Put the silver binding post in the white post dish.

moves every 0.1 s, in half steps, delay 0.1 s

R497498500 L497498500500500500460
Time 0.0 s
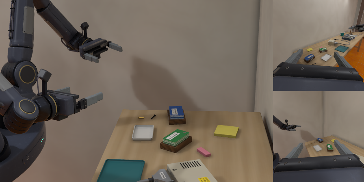C520 R460609554557507582582496443110e374553532 L470617683566507425425516436110e391552700

L508504488501498504460
L524510470505494509460
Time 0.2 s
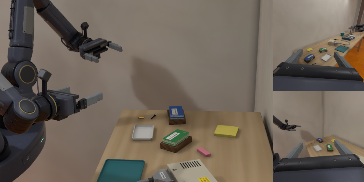C520 R459609553557507582582496443110e374553532 L470617682566507425425516436108e391552700

L540516449508490514460
L551522434510486520460
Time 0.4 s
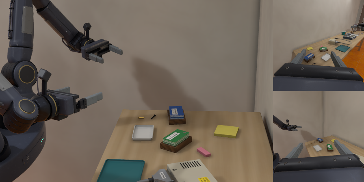C520 R459609553557507582582496443110e374553532 L473619678567512427426515434079e390551699

L560528423512482525460
L561528425513482526460
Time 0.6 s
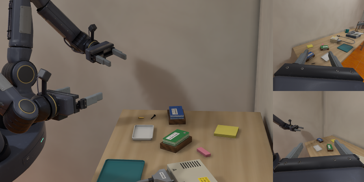C520 R459609553557507582582496443110e374553532 L480621671570520431429511431070e389551698

L561530425513482526460
L558530427512484525467
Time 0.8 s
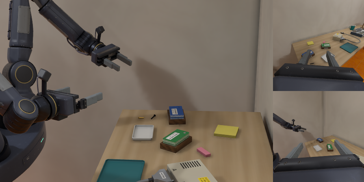C520 R459609553557507582582496443110e374553532 L485624664571527435431508428055e390551698

L560530426512484525500
L561530428513482523500
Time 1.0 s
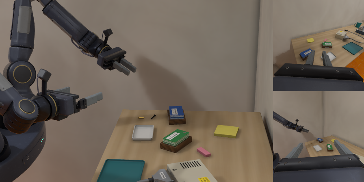C520 R459609553557507582582496443110e374553532 L491627657572536441435505424026e393552699

L558530427513482523500
L558532427512484525500
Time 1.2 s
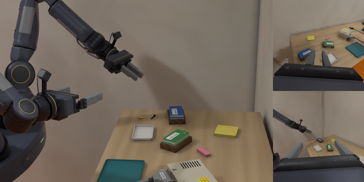C520 R459609553557507582582496443110e374553532 L500632647572547449441503420022e400553700

L557534429512484525500
L554534431510484523500e578506425
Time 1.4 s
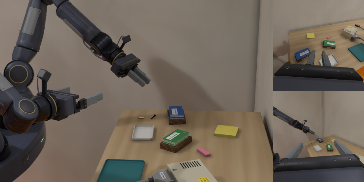C520 R459609553557507582582496443110e374553532 L506635639570556455445501417022e409555699

L554532431512484522500
L557534432512484522500
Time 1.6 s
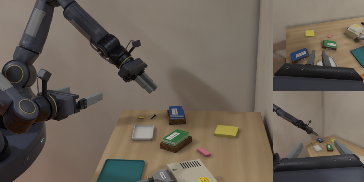C520 R459609553557507582582496443110e373553532 L510638634568561459448500414022e417556692

R499500501 L558540430513484523500
L557542432512484522500
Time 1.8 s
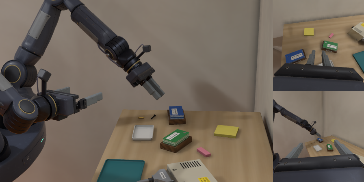C520 R459609553557507582582496443110e373553532 L518643625563570468454500411022e425559685

L555544430509488519500
L555548433
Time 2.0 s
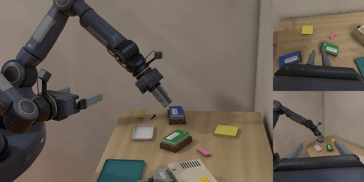C520 R460609553557507582582496443110e374553532 L524648617559577474459500409022e434563678

L551550437501498501500
L542548448
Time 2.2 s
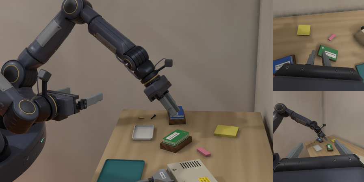C520 R459609553557507582582496443110e374553532 L529652612557579476460500408022e442570671

L531540460
L521530475
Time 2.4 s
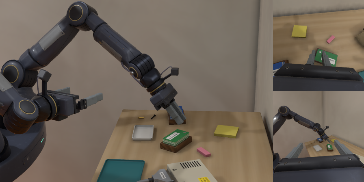C520 R459609553557507582582496443110e373553532 L534659605557579476461500408022e447575665

L512520486
hold
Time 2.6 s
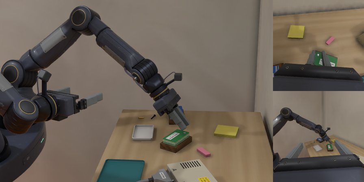C520 R459609553557507582582496443110e373553532 L536662602557579476461500408022e450579662

hold
hold
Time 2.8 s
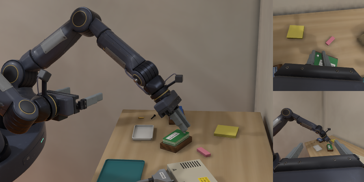C520 R459609553557507582582496443110e373553532 L537662602557578476461500408022e451580661

hold
hold
L498498504
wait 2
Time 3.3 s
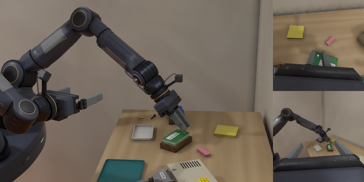C520 R459609553557507582582496443110e374553532 L537662602557578476461500408022e450579662

hold
hold
L497502503
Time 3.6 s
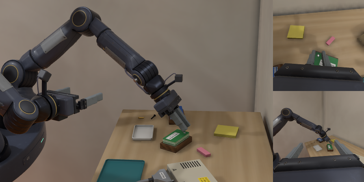C520 R459609553557507582582496443110e374553532 L537662602557578476461500408022e450579662

L497504503
L499504501
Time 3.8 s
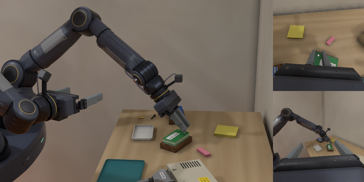C520 R459609553557507582582496443110e374553532 L537663603557578476461500408022e450579662

L499506501
L499508501
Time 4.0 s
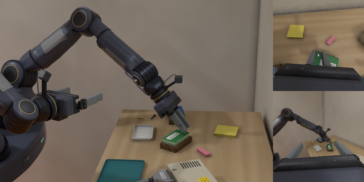C520 R459609553557507582582496443110e374553532 L537663602557578476461500408022e451580662

L499508501
L499508501
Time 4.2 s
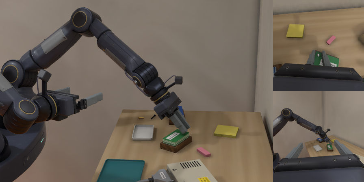C520 R459609553557507582582496443110e374553532 L537664603557578476461500408022e451580661

L499508501
L499498501
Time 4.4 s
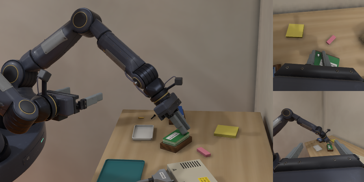C520 R459609553557507582582496443110e374553532 L537665602557578476461500408022e451580661

hold
hold
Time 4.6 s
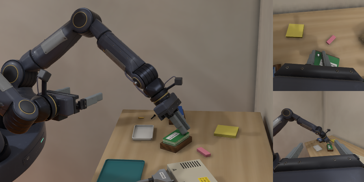C520 R459609553557507582582496443110e374553532 L537665602557578476461500408022e451580661

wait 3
L497500503
hold
hold
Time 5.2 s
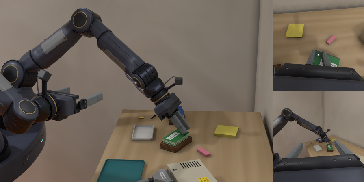C520 R459609553557507582582496443110e374553532 L537665602557578476461500408022e451580661

hold
L499500501500500500497
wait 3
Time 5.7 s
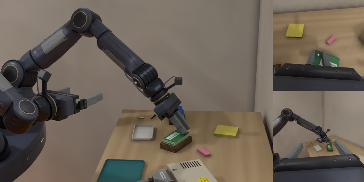C520 R459609553557507582582496443110e374553532 L537665602557578476461500408022e451580661

L499500501500500500497
hold
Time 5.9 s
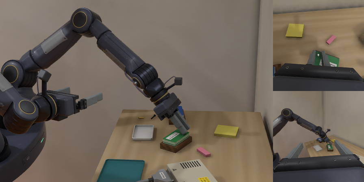C520 R459609553557507582582496443110e374553532 L537665602557578476461500408019e451580661

L500500503500500500497
hold
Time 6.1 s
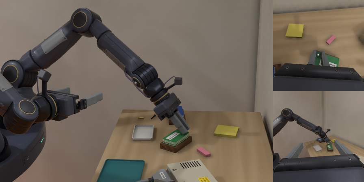C520 R459609553557507582582496443110e374553532 L537665602557578476461500408016e451580661

L500500503500498500497
hold
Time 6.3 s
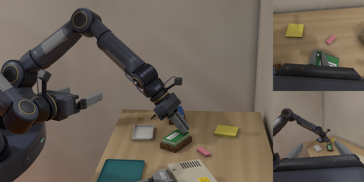C520 R459609553557507582582496443110e374553532 L537665602557578476461500408013e451580661

L500500503500500500497
hold
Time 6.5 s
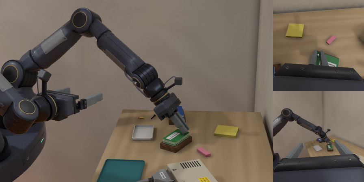C520 R459609553557507582582496443110e374553532 L537665602557578476461500408011e451580661

L499500501
hold
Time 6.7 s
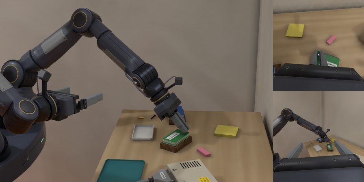C520 R459609553557507582582496443110e374553532 L537665603557578476461500408008e451580661

L499496501
L499486501
L499472501
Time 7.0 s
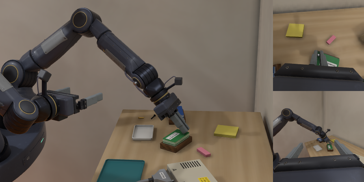C520 R459609553557507582582496443110e374553532 L537665602557578476461500408008e451580661

L499458501
L499452501
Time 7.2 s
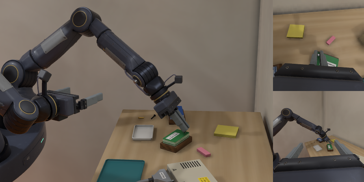C520 R459609553557507582582496443110e374553532 L537662603557578476461500408008e450579662

L499454501
L497466500
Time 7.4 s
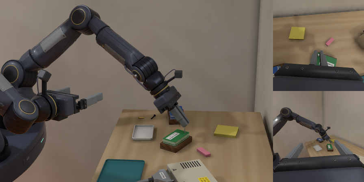C520 R459609553557507582582496443110e373553532 L537657603557578476461500408008e449578663

L499482501
hold
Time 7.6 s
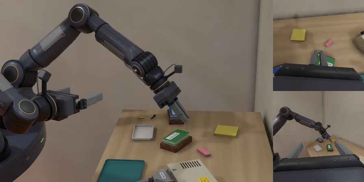C520 R459609553557507582582496443110e374553532 L536654603557578476461500408008e449577664

hold
hold
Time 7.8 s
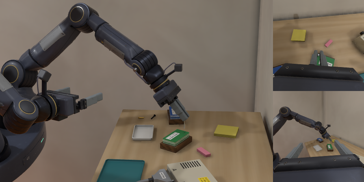C520 R459609553557507582582496443110e374553532 L537653603557578476461500408008e449577665

L477498513500500497500
L454498526499498496500
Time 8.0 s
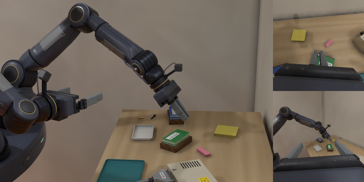C520 R459609553557507582582496443110e374553532 L536653603557578476461500408008e449577665

L433498540497498494500
L423506546497498494500
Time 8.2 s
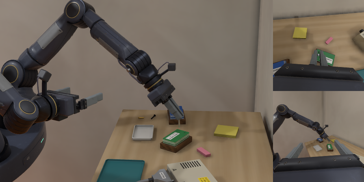C520 R459609553557507582582496443110e374553532 L530653606559577476462500408008e445572666

L420514546497498494500
L425520545497498494500
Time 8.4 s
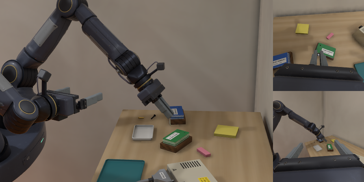C520 R459609553557507582582496443110e374553532 L522654611561575476462500407008e439566667

L445520535497498494500
L465518521499498499500e464482446
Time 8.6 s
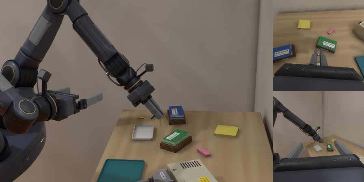C520 R459609553557507582582496443110e374553532 L516656615563574475463501407008e432561664

L474520516e494498497
L478518517500498500500e515504540
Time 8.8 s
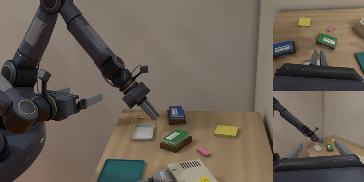C520 R459609553557507582582496443110e374553532 L512658617563573475463500407008e427558657

L480516516499498499500e520508552
L480518513499498496500e525514551
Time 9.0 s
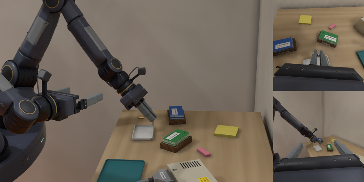C520 R460609553557507582582496443110e374553532 L509660618564573475464500407008e428559661

L478526512
L477524510499500499500
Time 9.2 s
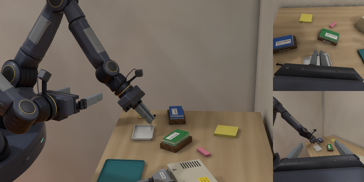C520 R459609553557507582582496443110e374553532 L507662620565572476464500407008e430560666

L478516509499500499500
L476510509
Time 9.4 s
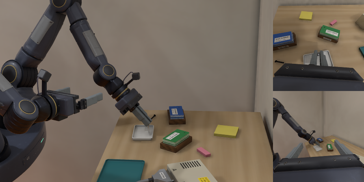C520 R459609553557507582582496443110e374553532 L505665621565572475464500407008e433561670

L473510512
L474516510
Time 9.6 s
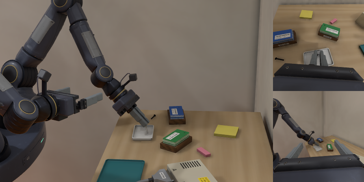C520 R459609553557507582582496443110e374553532 L502666621566571475464500407008e433562672

L478520509
L484522506
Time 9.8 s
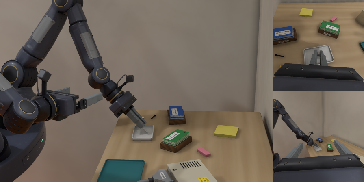C520 R459609553557507582582496443110e374553532 L500668622566571475464500407008e434563674

L488522505
L494512503
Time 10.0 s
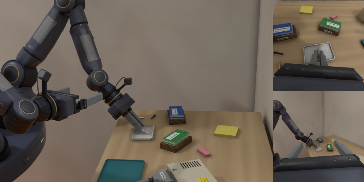C520 R459609553557507582582496443110e374553532 L498670623565571475464500407008e436564675

hold
L499500501
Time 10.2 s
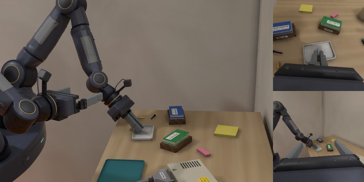C520 R459609553557507582582496443110e374553532 L498671623565571475464500407008e437565676

L499500501
hold
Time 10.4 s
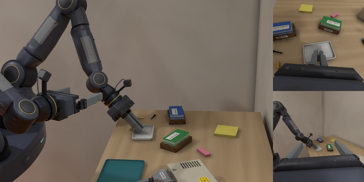C520 R459609553557507582582496443110e374553532 L498672623565571475464500407008e437565676

hold
L499498501500500500516
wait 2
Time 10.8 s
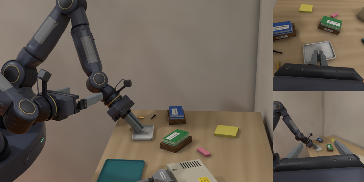C520 R459609553557507582582496443110e374553532 L498672623565572475464500407008e437565676

hold
hold
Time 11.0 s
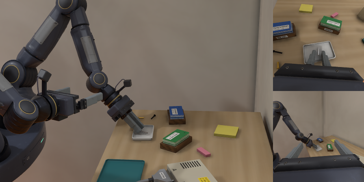C520 R459609553557507582582496443110e374553532 L498672623565572475464500407024e437565676

hold
L496494501
L490478504
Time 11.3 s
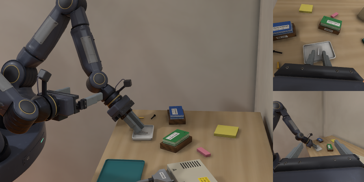C520 R459609553557507582582496443110e374553532 L498672623565572475464500407024e437565676

L483456508
L474432513
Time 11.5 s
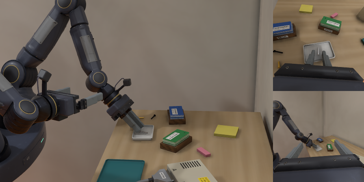C520 R460609553557507582582496443110e374553532 L498671623565572475464500407024e435564676

L467414514
L464408514
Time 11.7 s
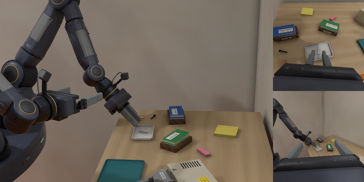C520 R460609553557507582582496443110e374553532 L495663624565571475464500407024e428559677

L467416511
L476436509
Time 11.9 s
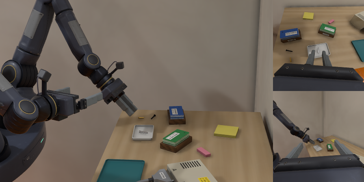C520 R459609553557507582582496443110e374553532 L491653626566571475464500407024e417553678

L484458506
L493482504
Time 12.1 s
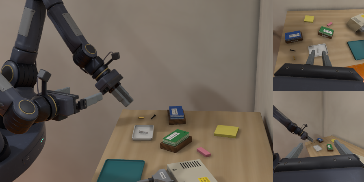C520 R459609553557507582582496443110e374553532 L489647627566571475464500407024e409550680

L497494503
hold
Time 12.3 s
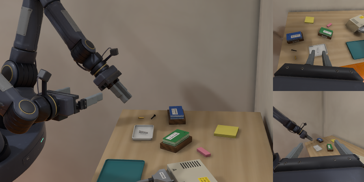C520 R459609553557507582582496443110e374553532 L488644627565571475464500407024e406549681

hold
hold
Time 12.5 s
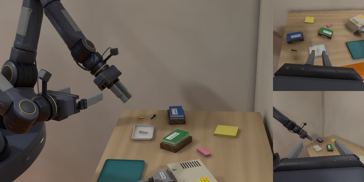C520 R460609553557507582582496443110e374553532 L488644627565571475464500407024e406549681

hold
hold
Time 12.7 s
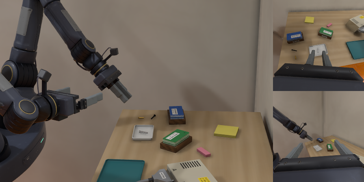C520 R459609553557507582582496443110e374553532 L488644627565571475464500407024e406549681

hold
hold
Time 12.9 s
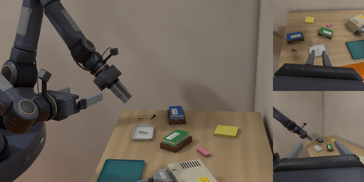C520 R459609553557507582582496443110e374553532 L488644627565572475464500407024e406549681

hold
hold
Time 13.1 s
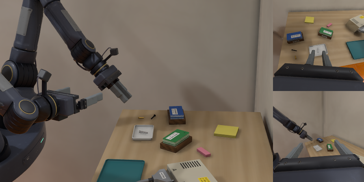C520 R459609553557507582582496443110e374553532 L488644627565572475464500407024e406549681

done
